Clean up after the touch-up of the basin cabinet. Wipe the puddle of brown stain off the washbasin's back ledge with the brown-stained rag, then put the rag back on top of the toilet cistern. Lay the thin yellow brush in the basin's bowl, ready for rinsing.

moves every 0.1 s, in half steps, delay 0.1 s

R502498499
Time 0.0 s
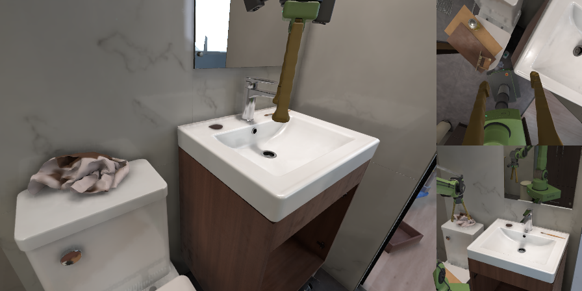C528 R530531349501600501525499597096e638415269

R495500504500502500500
R485502507501504502500
R463508516501508504500
R439516526504512505500
R417524535504516505500
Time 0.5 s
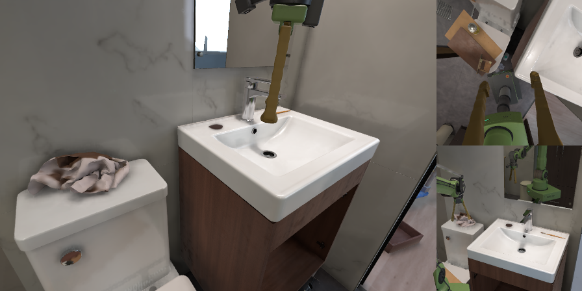C528 R524533351499600501529499596096e635414271

R405526539504518505500
R401526540504518507500
R398528543505518509500
R398528541505520509500
R400526542505520509500
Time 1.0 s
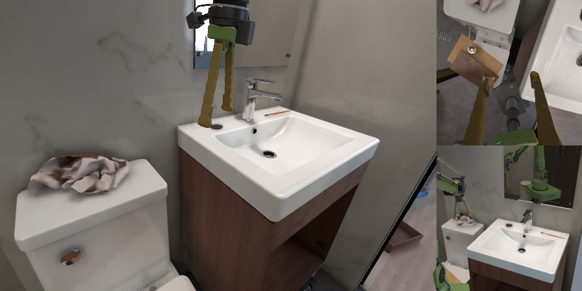C528 R498540361495600506544497590096e614416285

R400526542505520509500
R400526542505520509500
R398526541505520509500
R400526540505520509500
R400526542505518509500
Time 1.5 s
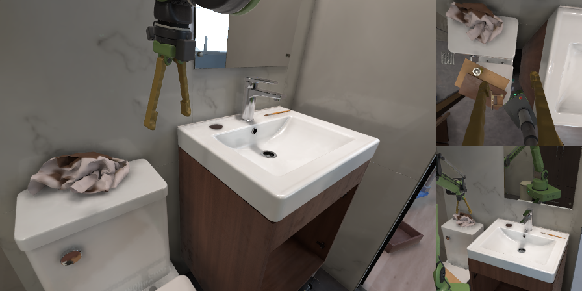C528 R471548373490599511560497580096e593423297

R400528542505518509500
R400528540505520509500
R399530539504520507500
R400532534504518507500
R398536528504514507500
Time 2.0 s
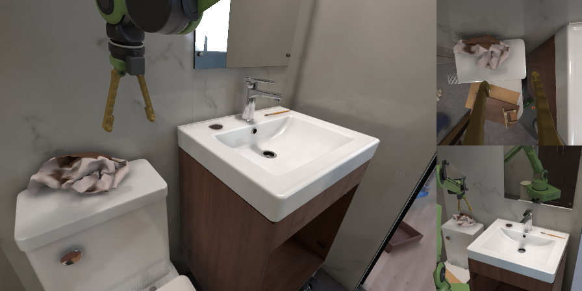C528 R444556383487598517573498568096e572436307

R399540520504512507500
R401546511502510506500
R406548503502508506500
R418546494
R438536490501502504500
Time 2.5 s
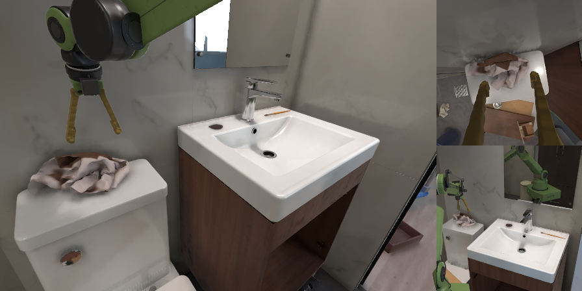C528 R418568387485597520580500561096e552453314

R460526492
R480512496
hold
hold
R502496499
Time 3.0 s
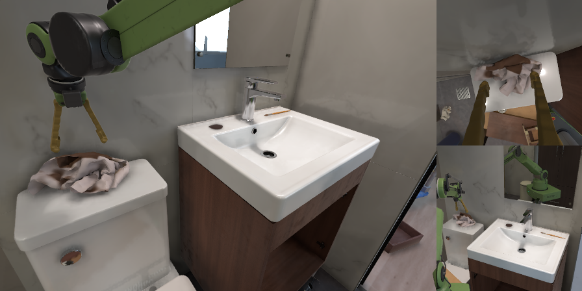C528 R410574386484597520580500560096e544462315

hold
hold
hold
R504494501
hold
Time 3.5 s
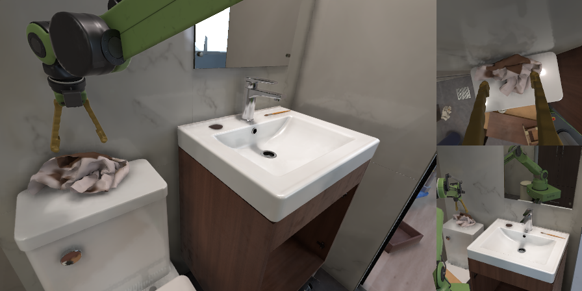C528 R410574386484597520580500560096e544462315

hold
hold
R500508500
R501522504
R501546508
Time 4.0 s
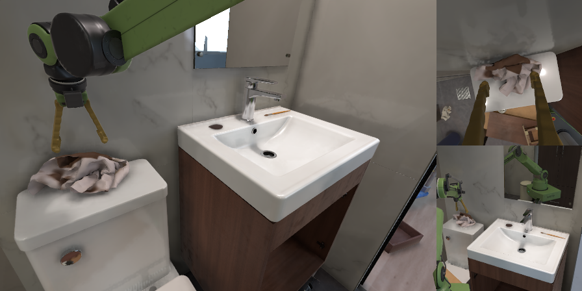C528 R411575386484597520580500560096e544461315

R501564510
R500578513
R498582513
R500570513
R499554509
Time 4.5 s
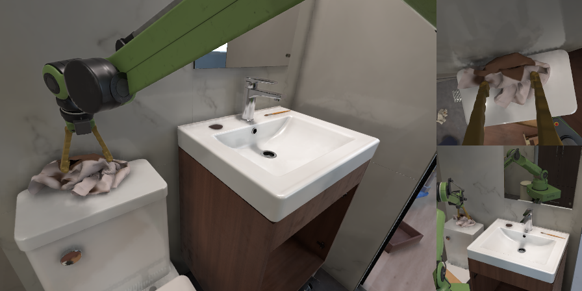C528 R410593389484597520580500560096e539470318

R499540509
R496536508
R496530508
R497522505
R499512504
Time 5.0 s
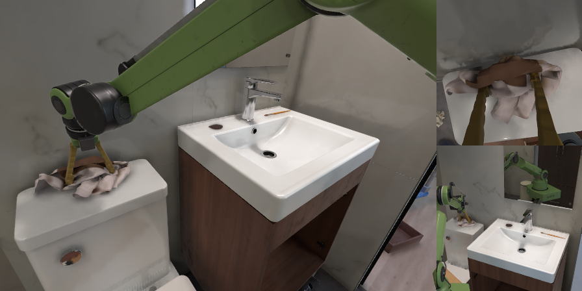C528 R409604391484597520580500560096e536477321

hold
R501502502500500500490
R500502500500500500490
R500502500501500502490
R500502500499500503490
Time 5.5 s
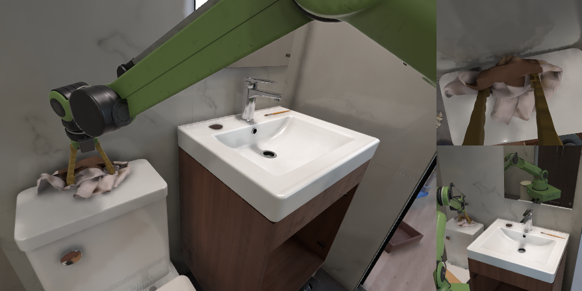C528 R409605391486597521580499560091e535479321

R500502500499500503490
R500504500499500503490
R499504498499500503490
R498506501499500503490
R498506501499500503490
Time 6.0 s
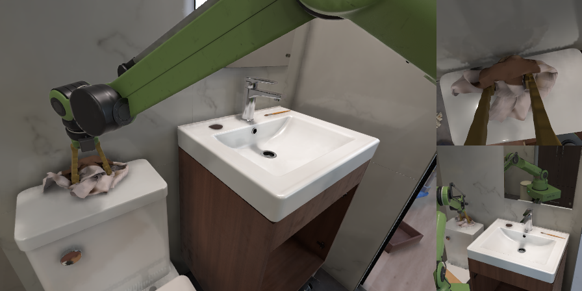C528 R410604391485597521580499560070e535478321

R497506499499500503490
R497508499499500503490
R497508499499500503490
R498508501499500503490
R498510501499500503490
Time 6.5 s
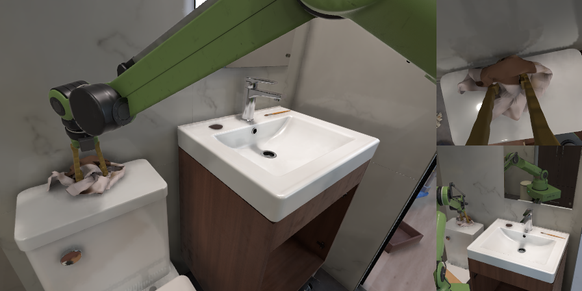C528 R409604391485597522580499560048e535478321

R498510501499500503490
R497510499497500503490
R497510499497500503490
R497510499499500503490
R497510499499500503490
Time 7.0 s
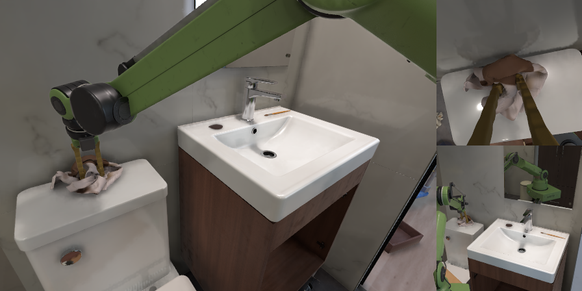C528 R410604392485597521580499560025e535478321

R497510499499500503490
R498510501498500501491
R498510501498500501493
R498510501499500503495
hold
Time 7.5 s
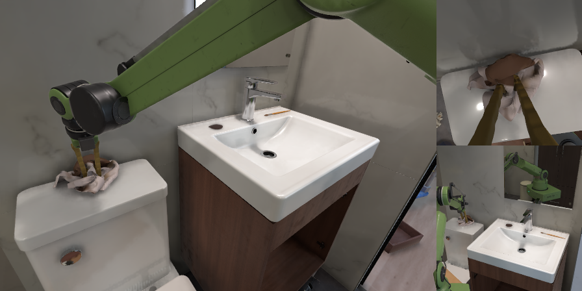C528 R410604392485597521580499560008e535478321

hold
hold
hold
hold
R499500498
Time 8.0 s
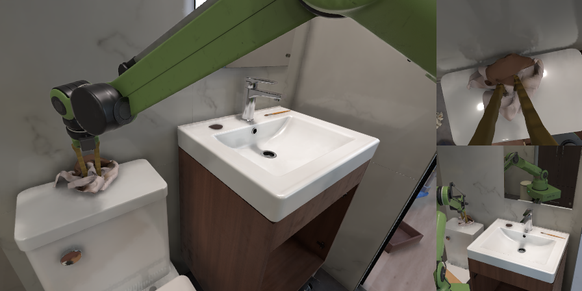C528 R410604392485597521580499560008e535478321

R501484497
R506456498
R513426496
R517404495
R517394495
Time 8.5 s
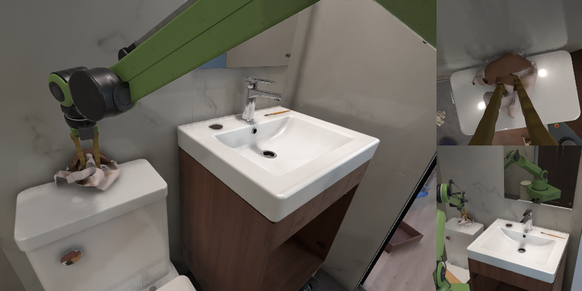C528 R411594391485597521580500560007e538473320

R520390498
R525392498
R536398507
R548406518
R563422534
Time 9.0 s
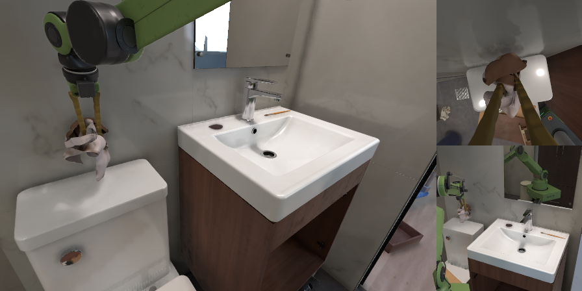C528 R418567391485597521580500560007e549457316

R575442545
R583464555
R586482561
R588496564
R589500568
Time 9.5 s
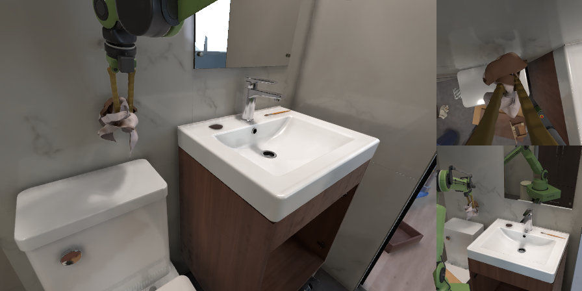C528 R438556404484597521580500560007e563446317

R586502567
R586502565
R588502564
R588500566
R588500566
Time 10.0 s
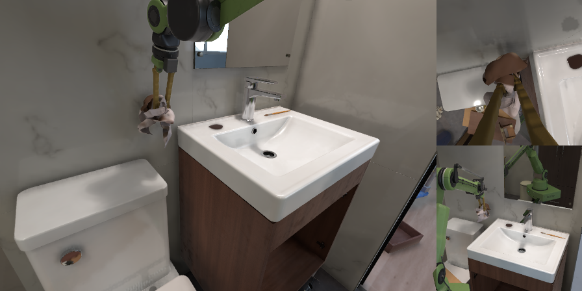C528 R460557421484597521580500560007e573441322

R588502566
R588502566
R586506567
R579518565
R571532559
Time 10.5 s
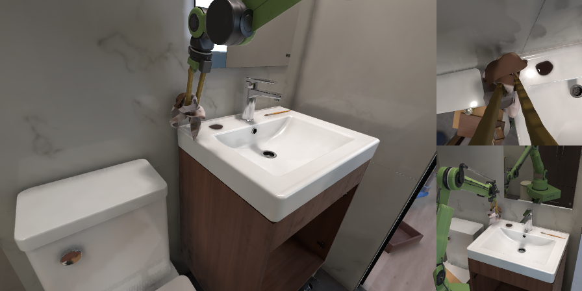C528 R483559438484597520580500560007e582439328

R551552549
R533562538
R516560524
R509550516
R507540508
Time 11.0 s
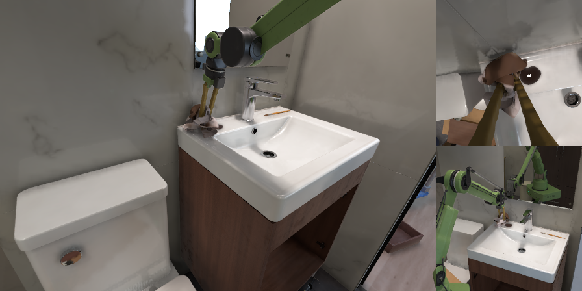C528 R492573449484597521580500560007e583444336

R503536503
R502530499
R502522499
R502512499
hold
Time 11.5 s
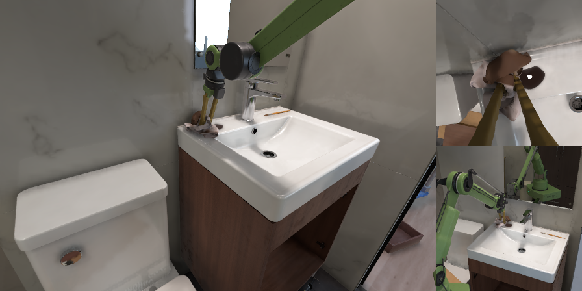C528 R493581449484597521580500560007e581448340

hold
hold
R507504508
R514502519
R525502526
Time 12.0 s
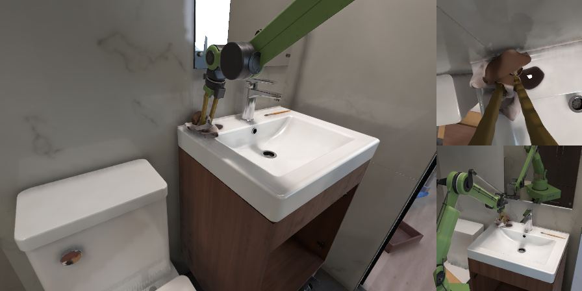C528 R493580450485597521580500560007e581448340

R532502528
R536502526
R536502528
R536502526
R536502526
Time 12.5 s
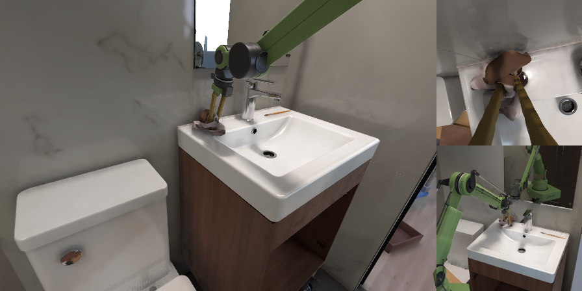C528 R501580457485597521580500560007e584448343

R536502526
R536502526
R536502528
R538502528
R538502526
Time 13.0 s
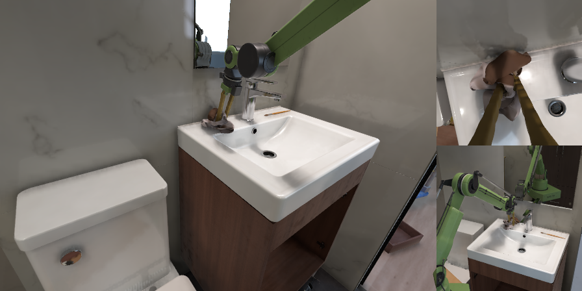C528 R509580463484597520580500560007e587449346

R536502526
R529502520
R520502510
R508502491
R497502476
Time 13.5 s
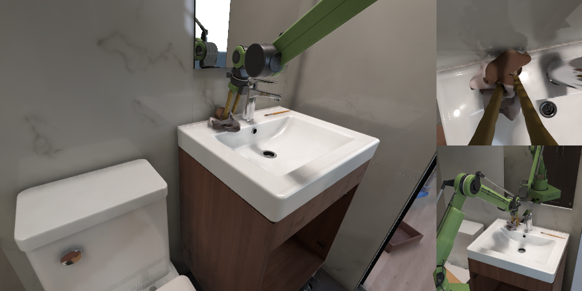C528 R516580467484597520580500560007e590449348

R481500468
R473502469
R468502472500500500500
R468500472
R466502473
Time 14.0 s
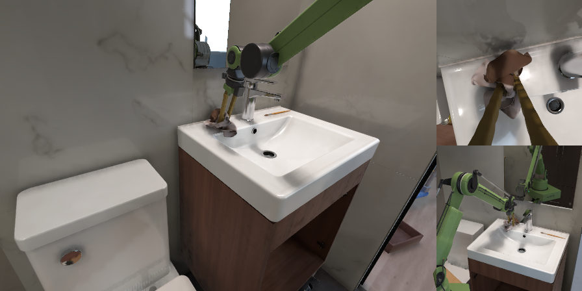C528 R510580460485597521580499560007e588447344

R466502473
R467502475
R465502476
R464502474
R466502473
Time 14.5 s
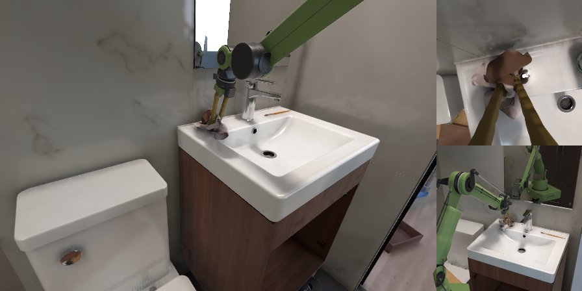C528 R501580454485597521580499560007e585447342

R467502475
R467502475
R472502477
R477502482
R486502490
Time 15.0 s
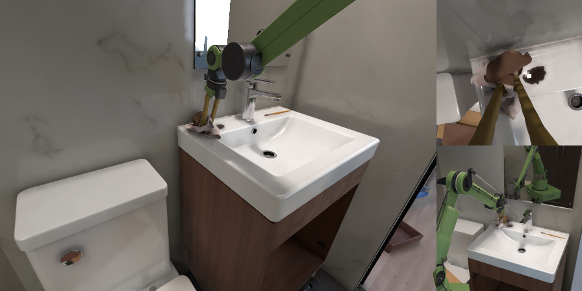C528 R494580448485597521580499560007e581447339

R494502495
hold
hold
hold
R507502508
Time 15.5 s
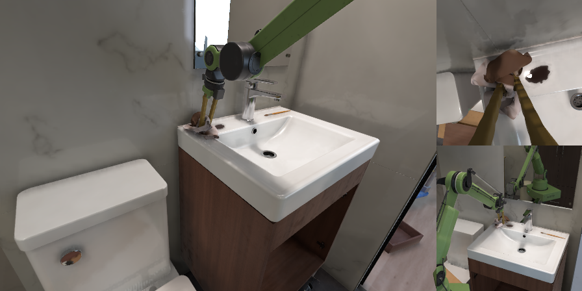C528 R493580447485597521580499560007e581447338

R514502517
R521502525
R524502530
R527502531
R529502533
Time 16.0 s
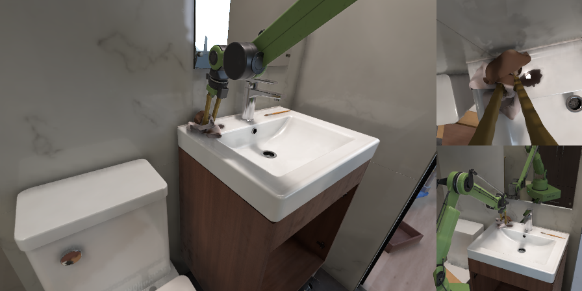C528 R496580451485597521580500560007e582447340

R531502530
R529502526
R531502524
R533502523
R533502523
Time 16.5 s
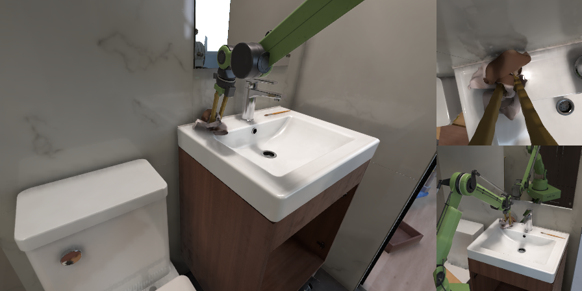C528 R503580458485597521580500560007e585448343

R533502523
R533502525
R533502525
R530502522
R529502518
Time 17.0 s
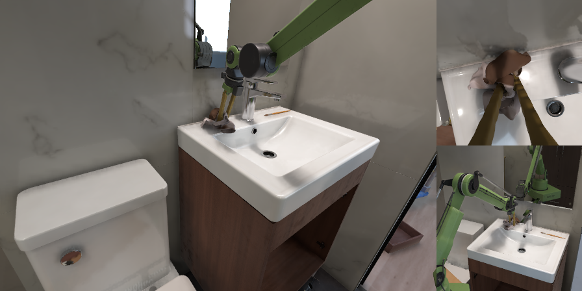C528 R511580464484597521580500560007e588449346

R523502505
R513502488
R498502475
R489502472
R479504473
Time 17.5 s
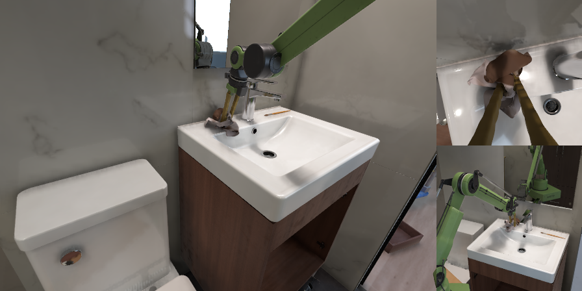C528 R513580462485597521580500560007e589447345

R473502475
R471502476
R469504476
R470502478
R470502478
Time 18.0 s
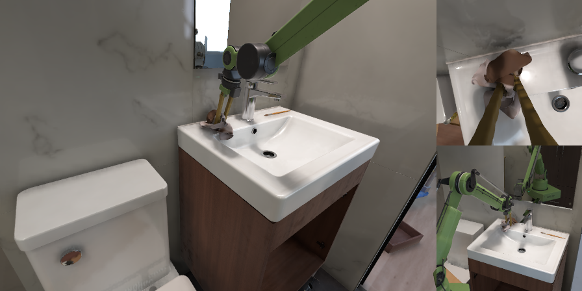C528 R507581456485597521580499560007e587446342

R472504477
R475502481
R482502497
R494504513
R507502523
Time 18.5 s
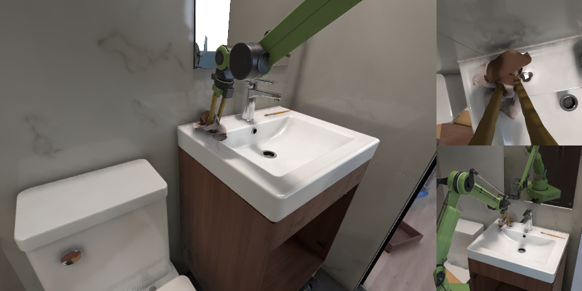C528 R501580453485597521580499560007e584446341

R519502526
R527504527
R533502525
R533502525
R531502524
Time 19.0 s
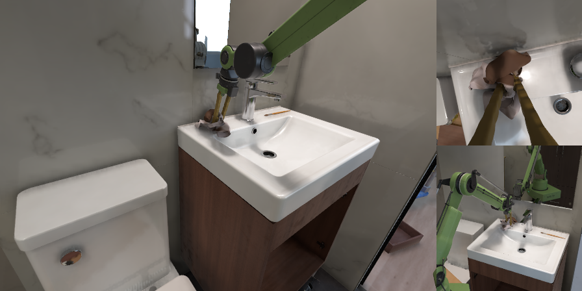C528 R506580459485597521580500560007e586448344

R531502524
R533502523
R532502521
R529502518
R516502505
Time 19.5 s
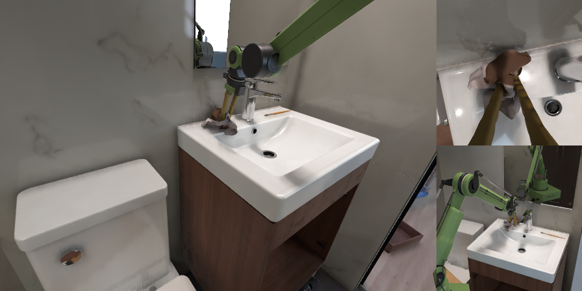C528 R513580464484597521580500560007e589448346

R501502489
R484502478
R475502474
R471502476
R469502476
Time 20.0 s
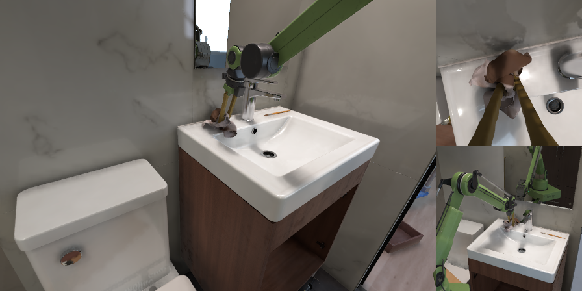C528 R511580460485597521580499560007e588447345

R469502474
R469502474
R469502476
R467504477
R467502477
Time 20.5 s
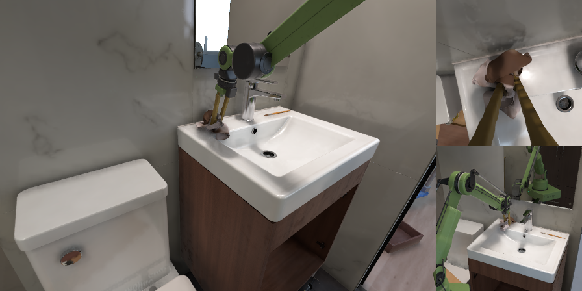C528 R503581454485597521580499560007e585447342

R469502476
R469504474
R469502476
R472502479
R476504483
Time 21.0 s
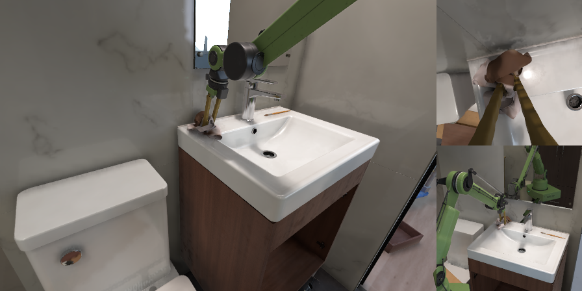C528 R495580449485597521580499560007e582447339

R486502488
hold
hold
hold
R507504508
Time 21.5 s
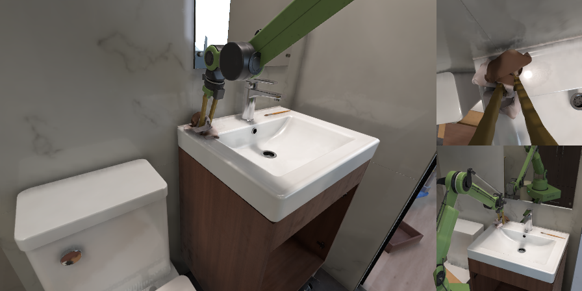C528 R493580447485597521580499560007e581447338

R516502516
R522502524
R526504529
R528504529
R531502530
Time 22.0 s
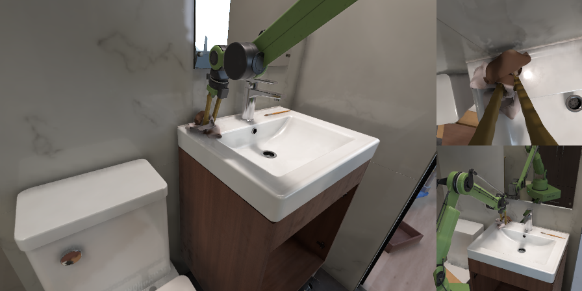C528 R497581451485597521580500560007e582447340

R531502530
R529504526
R531502524
R531502524
R530504522
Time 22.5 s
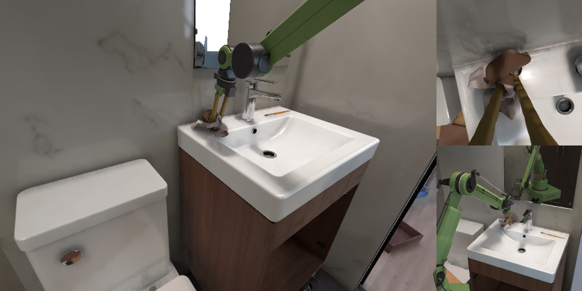C528 R504580458485597521580500560007e585448343

R529502520
R530502522
R531504524
R530502522
R529502520
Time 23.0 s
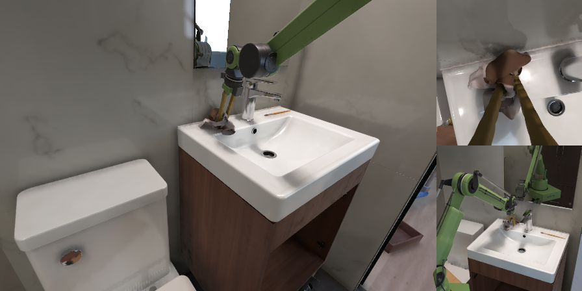C528 R510581463484597521580500560007e588448345

R525504511
R515502500
R502502487
R491504478
R481502474
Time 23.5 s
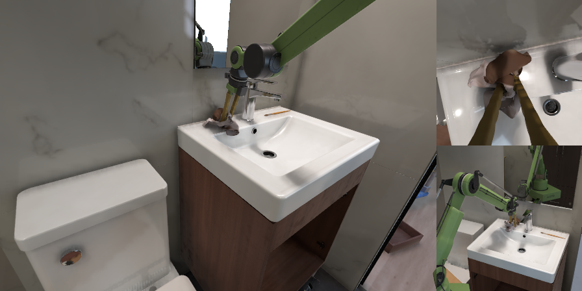C528 R514581463485597521580500560007e589448346

R474502477
R472504477
R469502476
R469502476
R470504478
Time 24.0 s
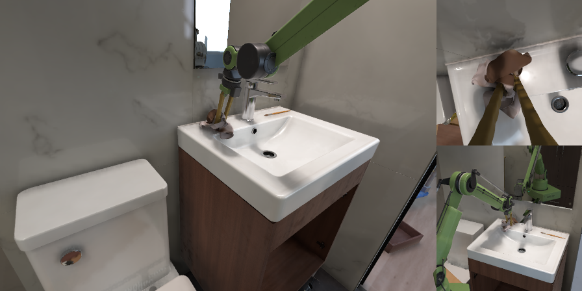C528 R507580457485597521580499560007e587447343

R472502477
R470502478
R470504478
R470502478
R469502476
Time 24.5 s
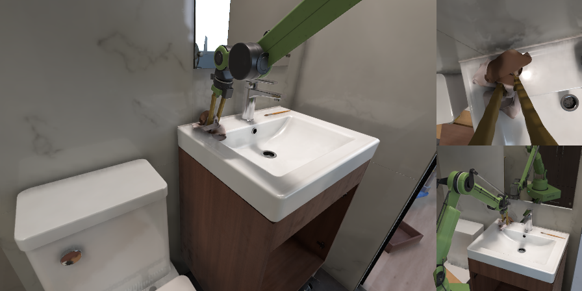C528 R499581452485597521580499560007e584446341

R472504477
R475502481
R478502484
R486504488
hold
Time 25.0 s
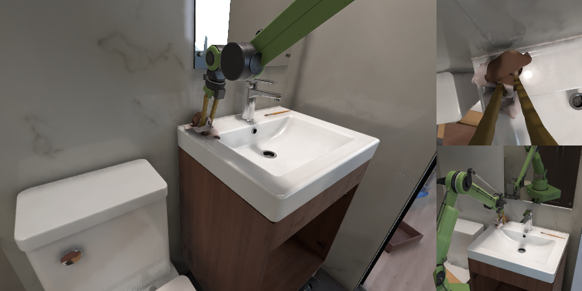C528 R493580447485597521580499560007e581446338

hold
hold
R497492497
R496478493
R493454483
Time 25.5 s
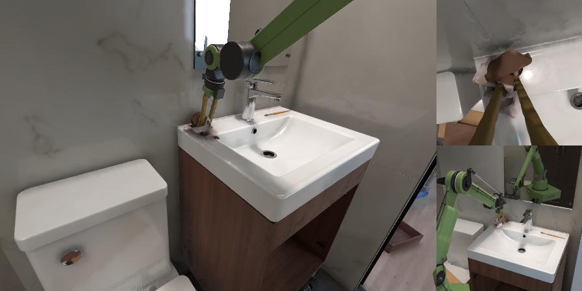C528 R492580446485597521580499560007e581446338

R490430476
R478418465
R463420457
R446436448
R433458442
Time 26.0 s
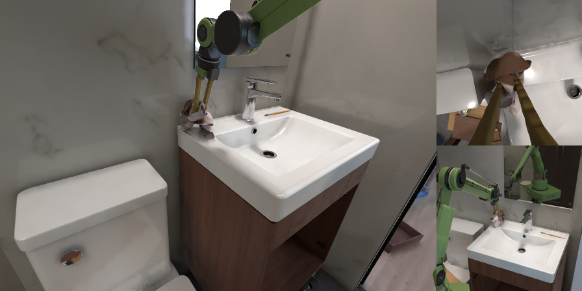C528 R486562438485597521580500560007e584439330

R421482437
R415496437
R415502437
R415502437
R415502437
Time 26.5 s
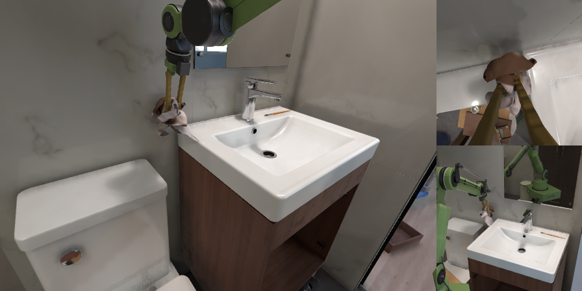C528 R464559422485597521580499560007e576440323

R415502437
R415502437
R415500437
R415500437
R415504439
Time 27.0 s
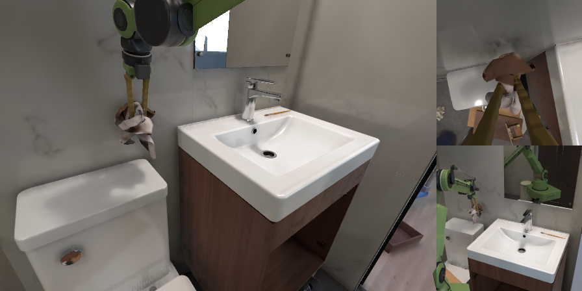C528 R441560406485597521580499560007e565445319

R415514439
R419526442
R430546451
R445566465
R463586482
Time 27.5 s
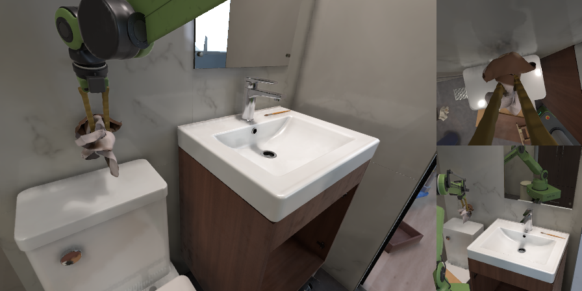C528 R420568392485597521580499560007e552454315

R479596492
R489596499
R495590504
R497574503
R501556502
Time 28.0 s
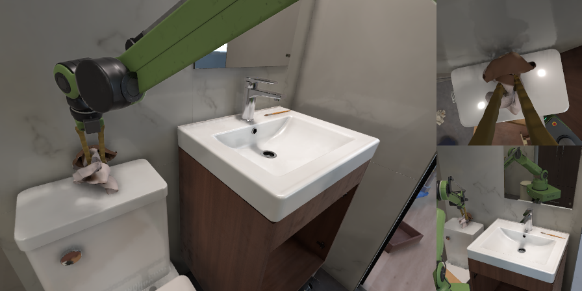C528 R415593391484596521580500560007e542466318

R502538499
R503528501500500500540
R500514500500500500540
R502502499500500500540
R502496499498500501540
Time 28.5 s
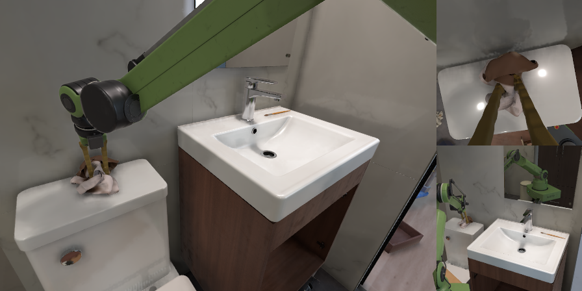C528 R415601391484596521580500560017e539472320

R503496501498500501540
R501498502500500500537
hold
R501496497
hold
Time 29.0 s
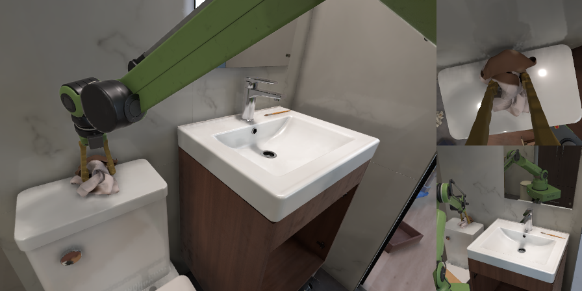C528 R415601391484597521580500560060e539472320

hold
hold
hold
R504486499
R505470494
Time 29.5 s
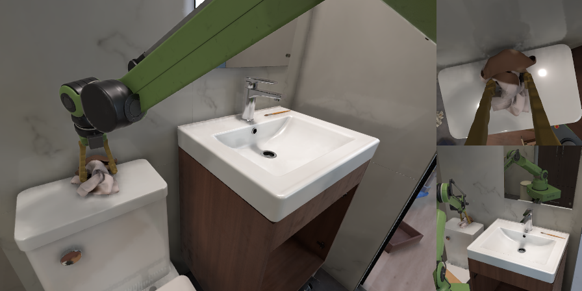C528 R415601391484597521580500560066e539472320

R509444489
R514422483
R521404481
R530396482500498500460
R547406489499494498460
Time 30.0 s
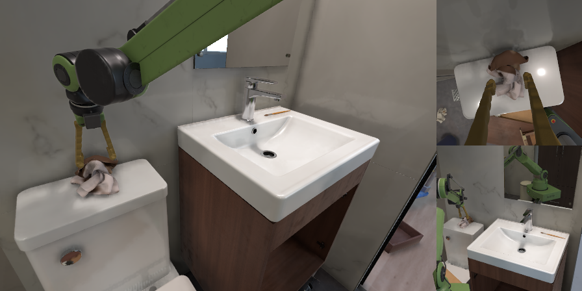C528 R419584387484597521580500560066e545462316

R567420500499490498460
R585444511499486498500
R600464518499482496500
R608476524499480496500
R609480526501478496464
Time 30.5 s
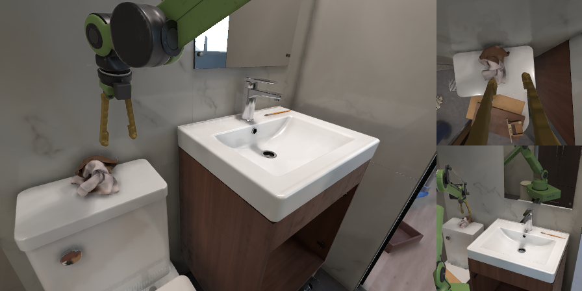C528 R439568388484597518572499569056e561445313

R609480526500480494500
R609482526500480494500
R609482526498480494500
R611480525499480496500
R609480526499480496500
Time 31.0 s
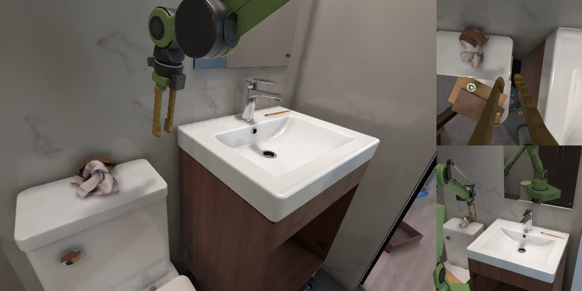C528 R467564395484598515558497582024e578434312

R609480526500480494500
R609482526500480494500
R609482526500480494500
R610482528501478496500
R610482530501478496500
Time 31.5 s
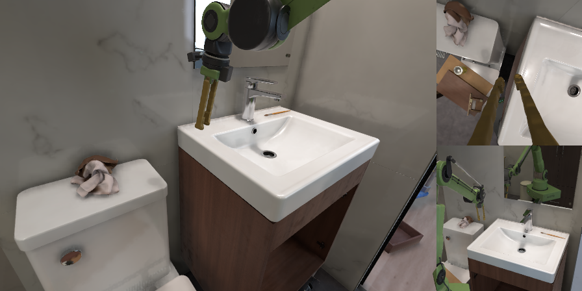C528 R495560402485598512542495591024e594426309

R610484534500478494500
R608486537498478494500
R605488540498478494500
R606488544500478494500
R603490547500476494500
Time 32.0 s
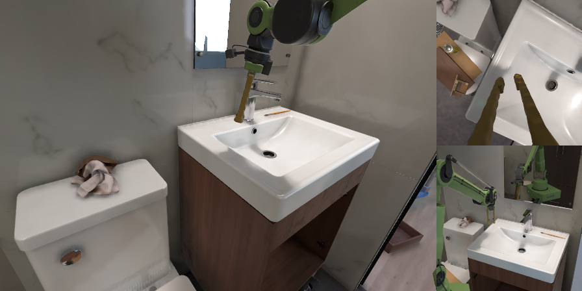C528 R523556411487599508522495597024e606422308

R602492549500476494500
R601494554500474494500
R600494556500474494500
R597496559500474494500
R597496561500474494500
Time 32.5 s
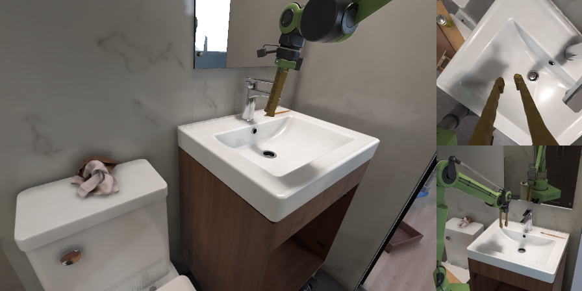C528 R549555424489599504499496600024e613422311

R595496562502474493500
R596498564502474493500
R595498562500474494500
R598498563500474494500
R598498563500474494500
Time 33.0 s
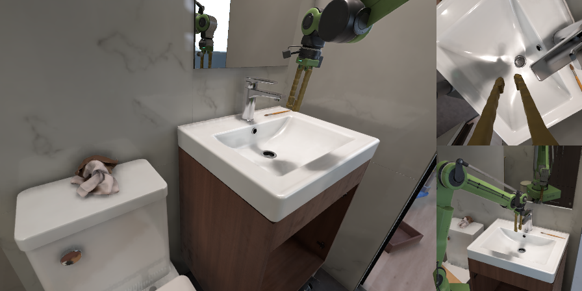C528 R573554440493600502475497597024e618424320

R595498562500474494500
R591498568500474494500
R584500574503474495500
R569506585503476495500
R551510595500478494500
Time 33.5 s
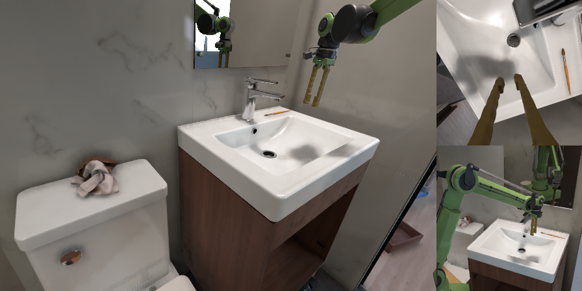C528 R596554458497600500453498588024e623429331

R525516603500482494500
R500518605501488496500
R473520601502494499500
R456522598502496499500
R444522594
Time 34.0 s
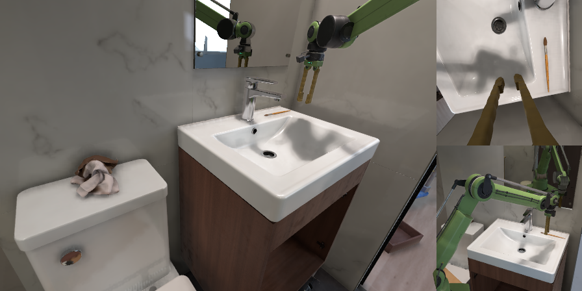C528 R598559484500600499443501582024e622444352

R440522588
R442520581
R451518570
R464512551
R476506531
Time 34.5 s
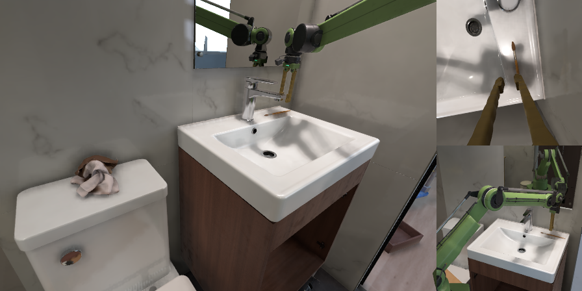C528 R584565506501600499442501581024e614464371

R492502513
hold
R502498499
hold
R502500499500500500497
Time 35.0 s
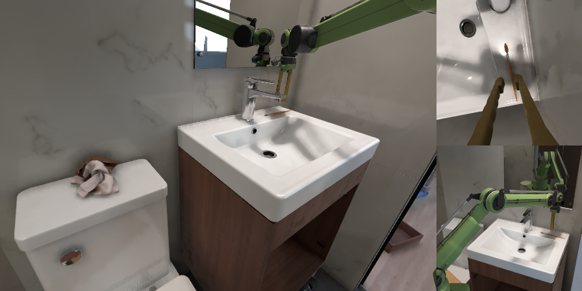C528 R581565509500600500442500582024e613468374

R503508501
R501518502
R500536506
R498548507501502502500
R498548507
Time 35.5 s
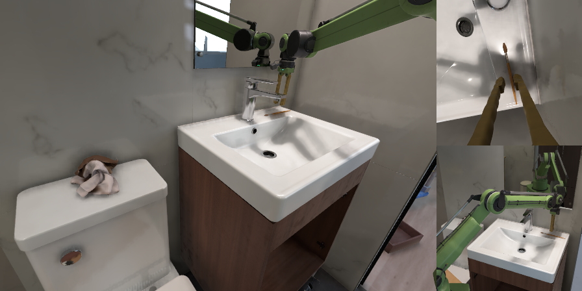C528 R581571509500600500442500582021e612470375

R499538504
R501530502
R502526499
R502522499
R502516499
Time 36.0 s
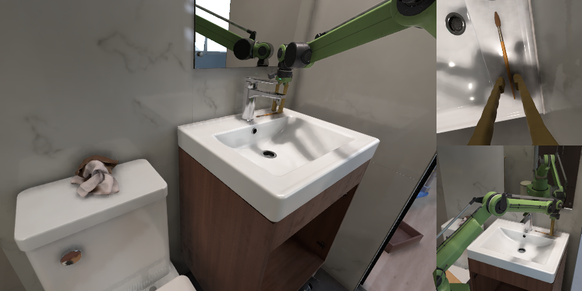C528 R581580510500600500443500582021e612475378

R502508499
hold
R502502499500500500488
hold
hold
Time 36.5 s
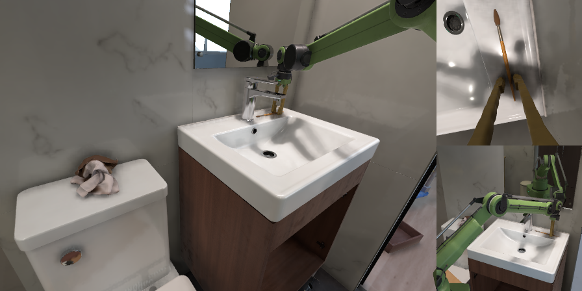C528 R580582510500600500443500582020e611475378

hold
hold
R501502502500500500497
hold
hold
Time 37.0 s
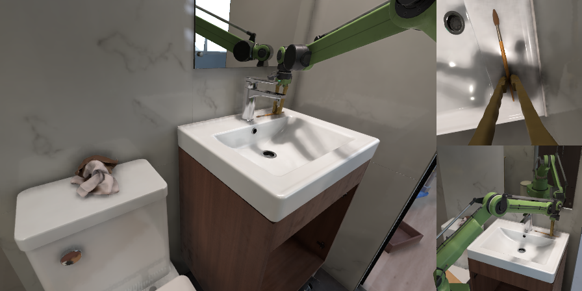C528 R581582510500600500443500582006e611476378

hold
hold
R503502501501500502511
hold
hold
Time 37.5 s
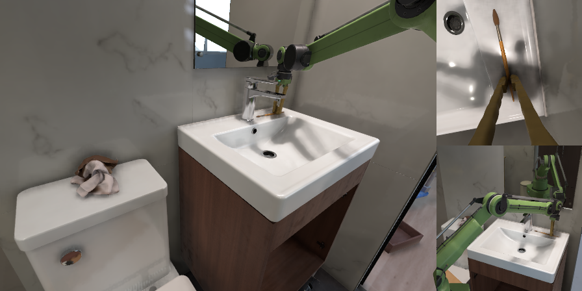C528 R581582510500600500443500582006e611476378

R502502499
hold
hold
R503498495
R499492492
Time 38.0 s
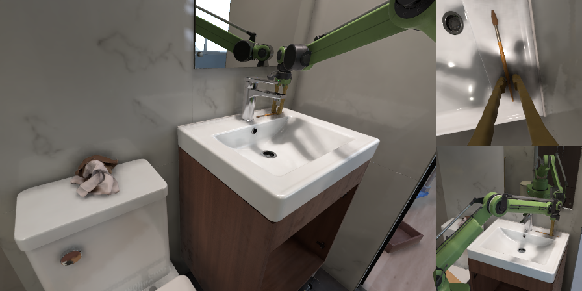C528 R580582511500600500443499582016e611476378

R491486486500502500500
R479484481
R472488479500502500500
R468494479
R472500479
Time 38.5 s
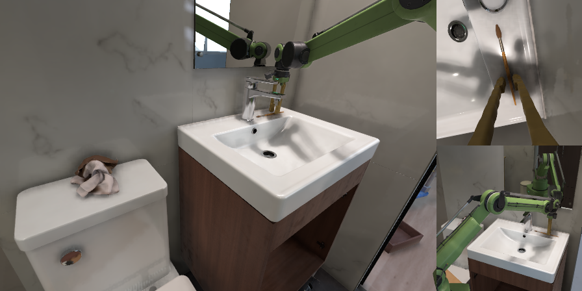C528 R575579507500600500444500583017e610472376

R480506483
R491512490
R494512495
R497508497
R499504498
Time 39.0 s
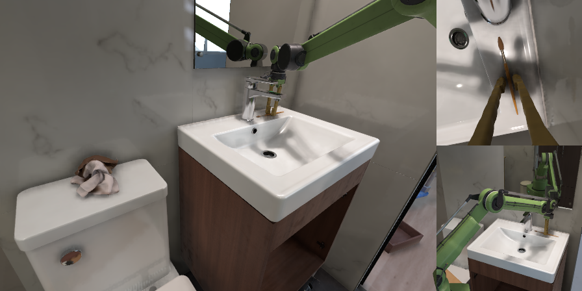C528 R571582504500600500444500583017e608471374

R501502497500500500491
hold
hold
R500502500
hold
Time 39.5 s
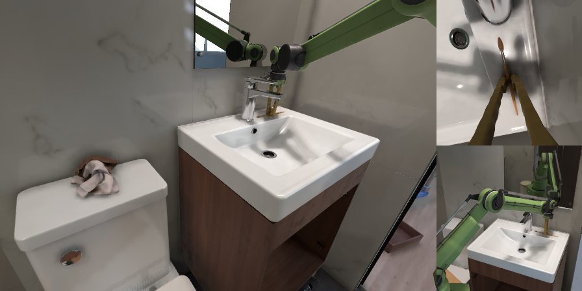C528 R571582503500600500444500583008e607471374

hold
R501502502500500500497
hold
hold
hold
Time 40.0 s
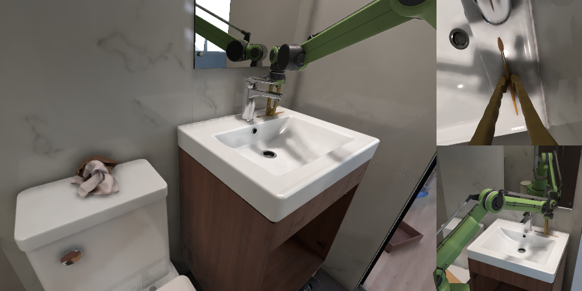C528 R571582504501600500444500583007e607471374

R502490499
R502478499
R506464492501500502500
R511460482
R523468459503498503500
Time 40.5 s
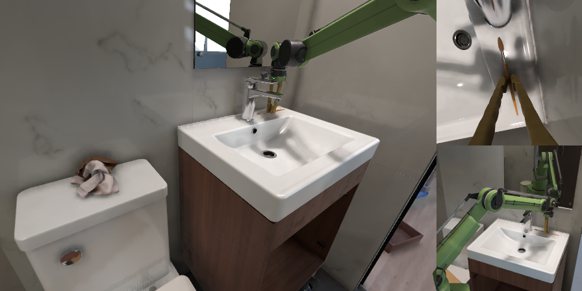C528 R571577503500600500444500583007e608469373

R533482439506498505500
R542492421508498506500
R547496411508498506500
R548496407508496506500
R547496405506496506500
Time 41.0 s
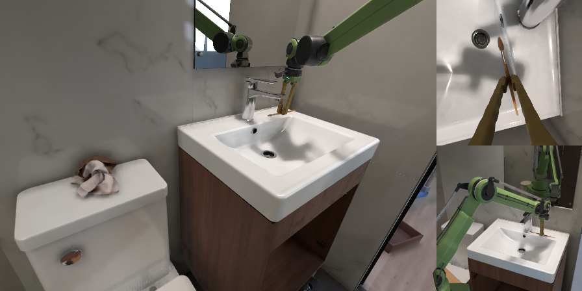C528 R580574484496600507443492582007e614450358

R540504403506496506500
R532512402506498506500
R512526406506498505500
R489542413503498503500
R466556425
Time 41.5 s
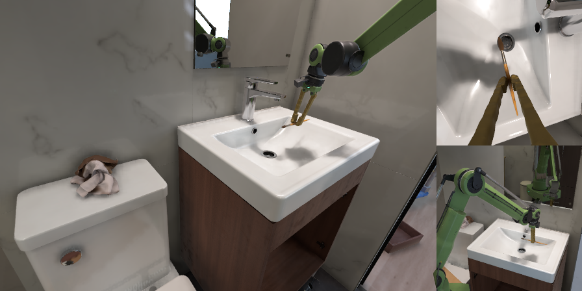C528 R587578459490598514441483579007e620435341

R454562435
R447564446
R449564451
R461556464
R476546476
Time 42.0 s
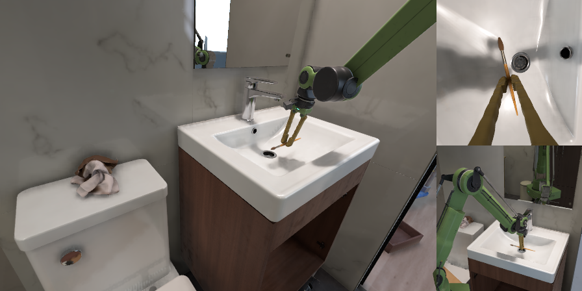C528 R574594444490598514441482579007e613436341

R488538487
R493534492
R496532495
R499532498
R502528499
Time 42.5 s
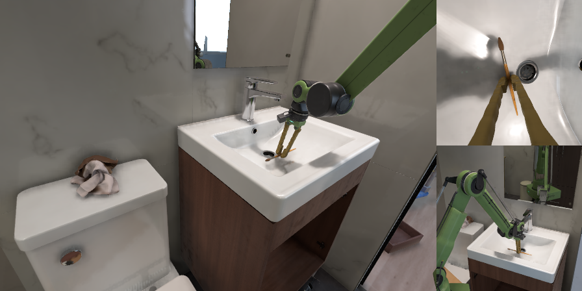C528 R571604441490599514441483579007e609441346

R502524499
hold
R502504499
hold
hold
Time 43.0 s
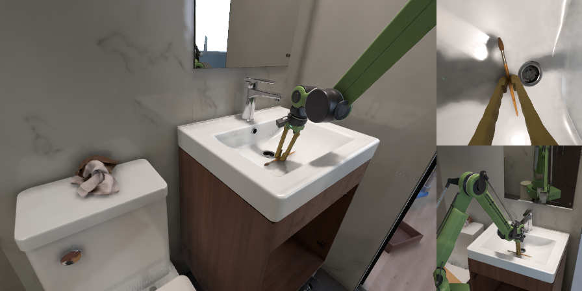C528 R571608441490598514441483579007e608443349

R502504499500500500521
hold
hold
hold
hold
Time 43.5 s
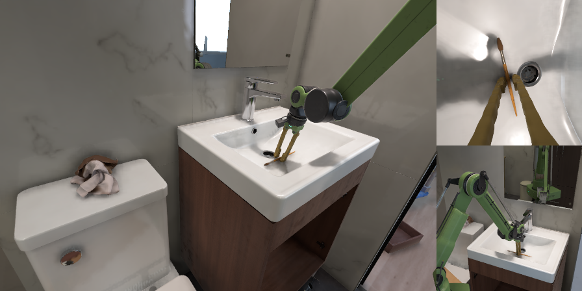C528 R570608442490598514441482579017e608443349

hold
hold
hold
R510500491
R511490488
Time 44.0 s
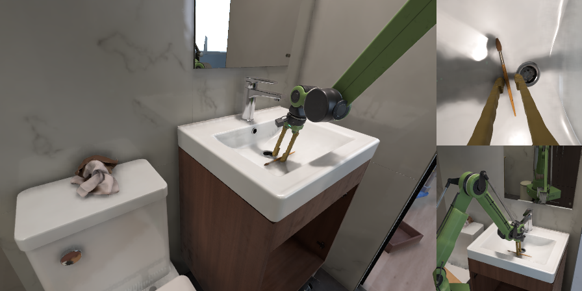C528 R570608443489598515441482579025e608443349

R511470488
R510444491
R511428488
R515420482
R518414477
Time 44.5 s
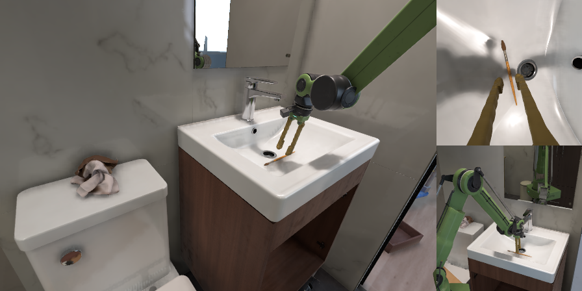C528 R572596439490599514441483579029e611437342

R523406472
R526400469
R528400468
R528406468
R526416471
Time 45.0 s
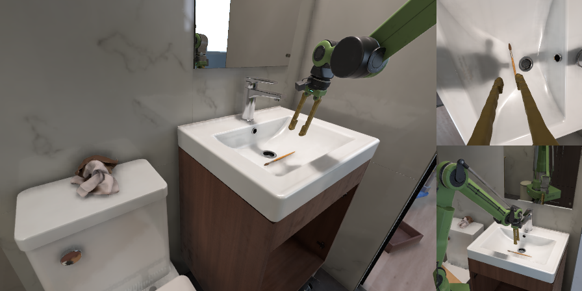C528 R578572432490599514441483579029e619425321

R521434479
R514454485
R508476493
R505490496
hold
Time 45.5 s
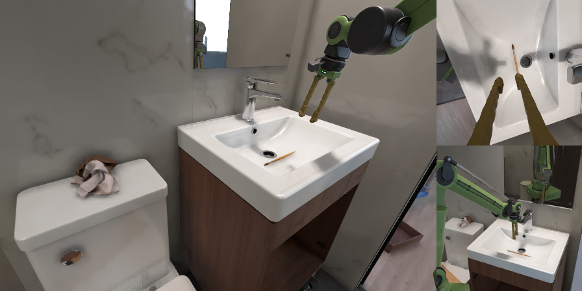C528 R581559427490599514441483579029e623419307

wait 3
R503500501
hold
R504500501
hold
hold
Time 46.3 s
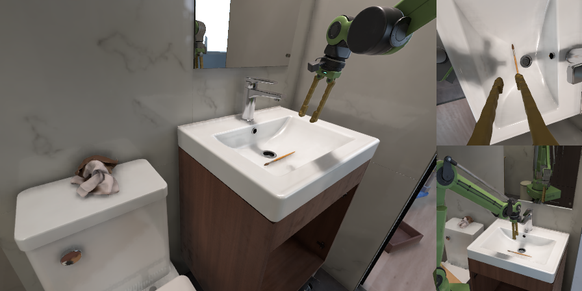C528 R581559427490599514441483579029e623419307

hold
hold
hold
hold
hold
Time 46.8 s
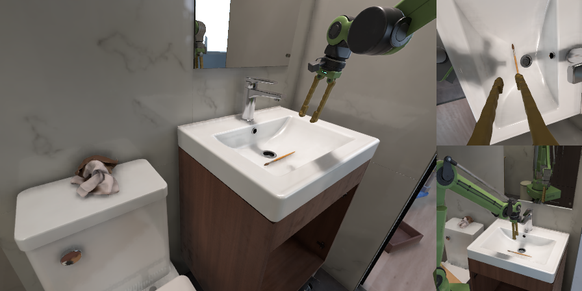C528 R582559427490599514441483579029e623419307

hold
hold
hold
hold
hold
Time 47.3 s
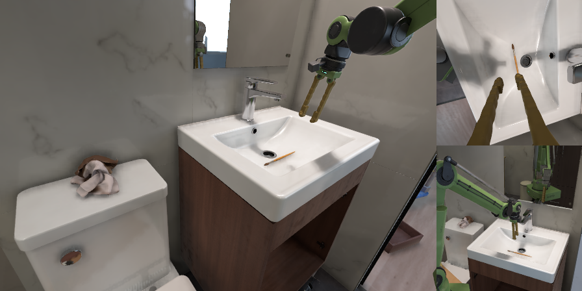C528 R582559427490599514441483579029e623419307

done
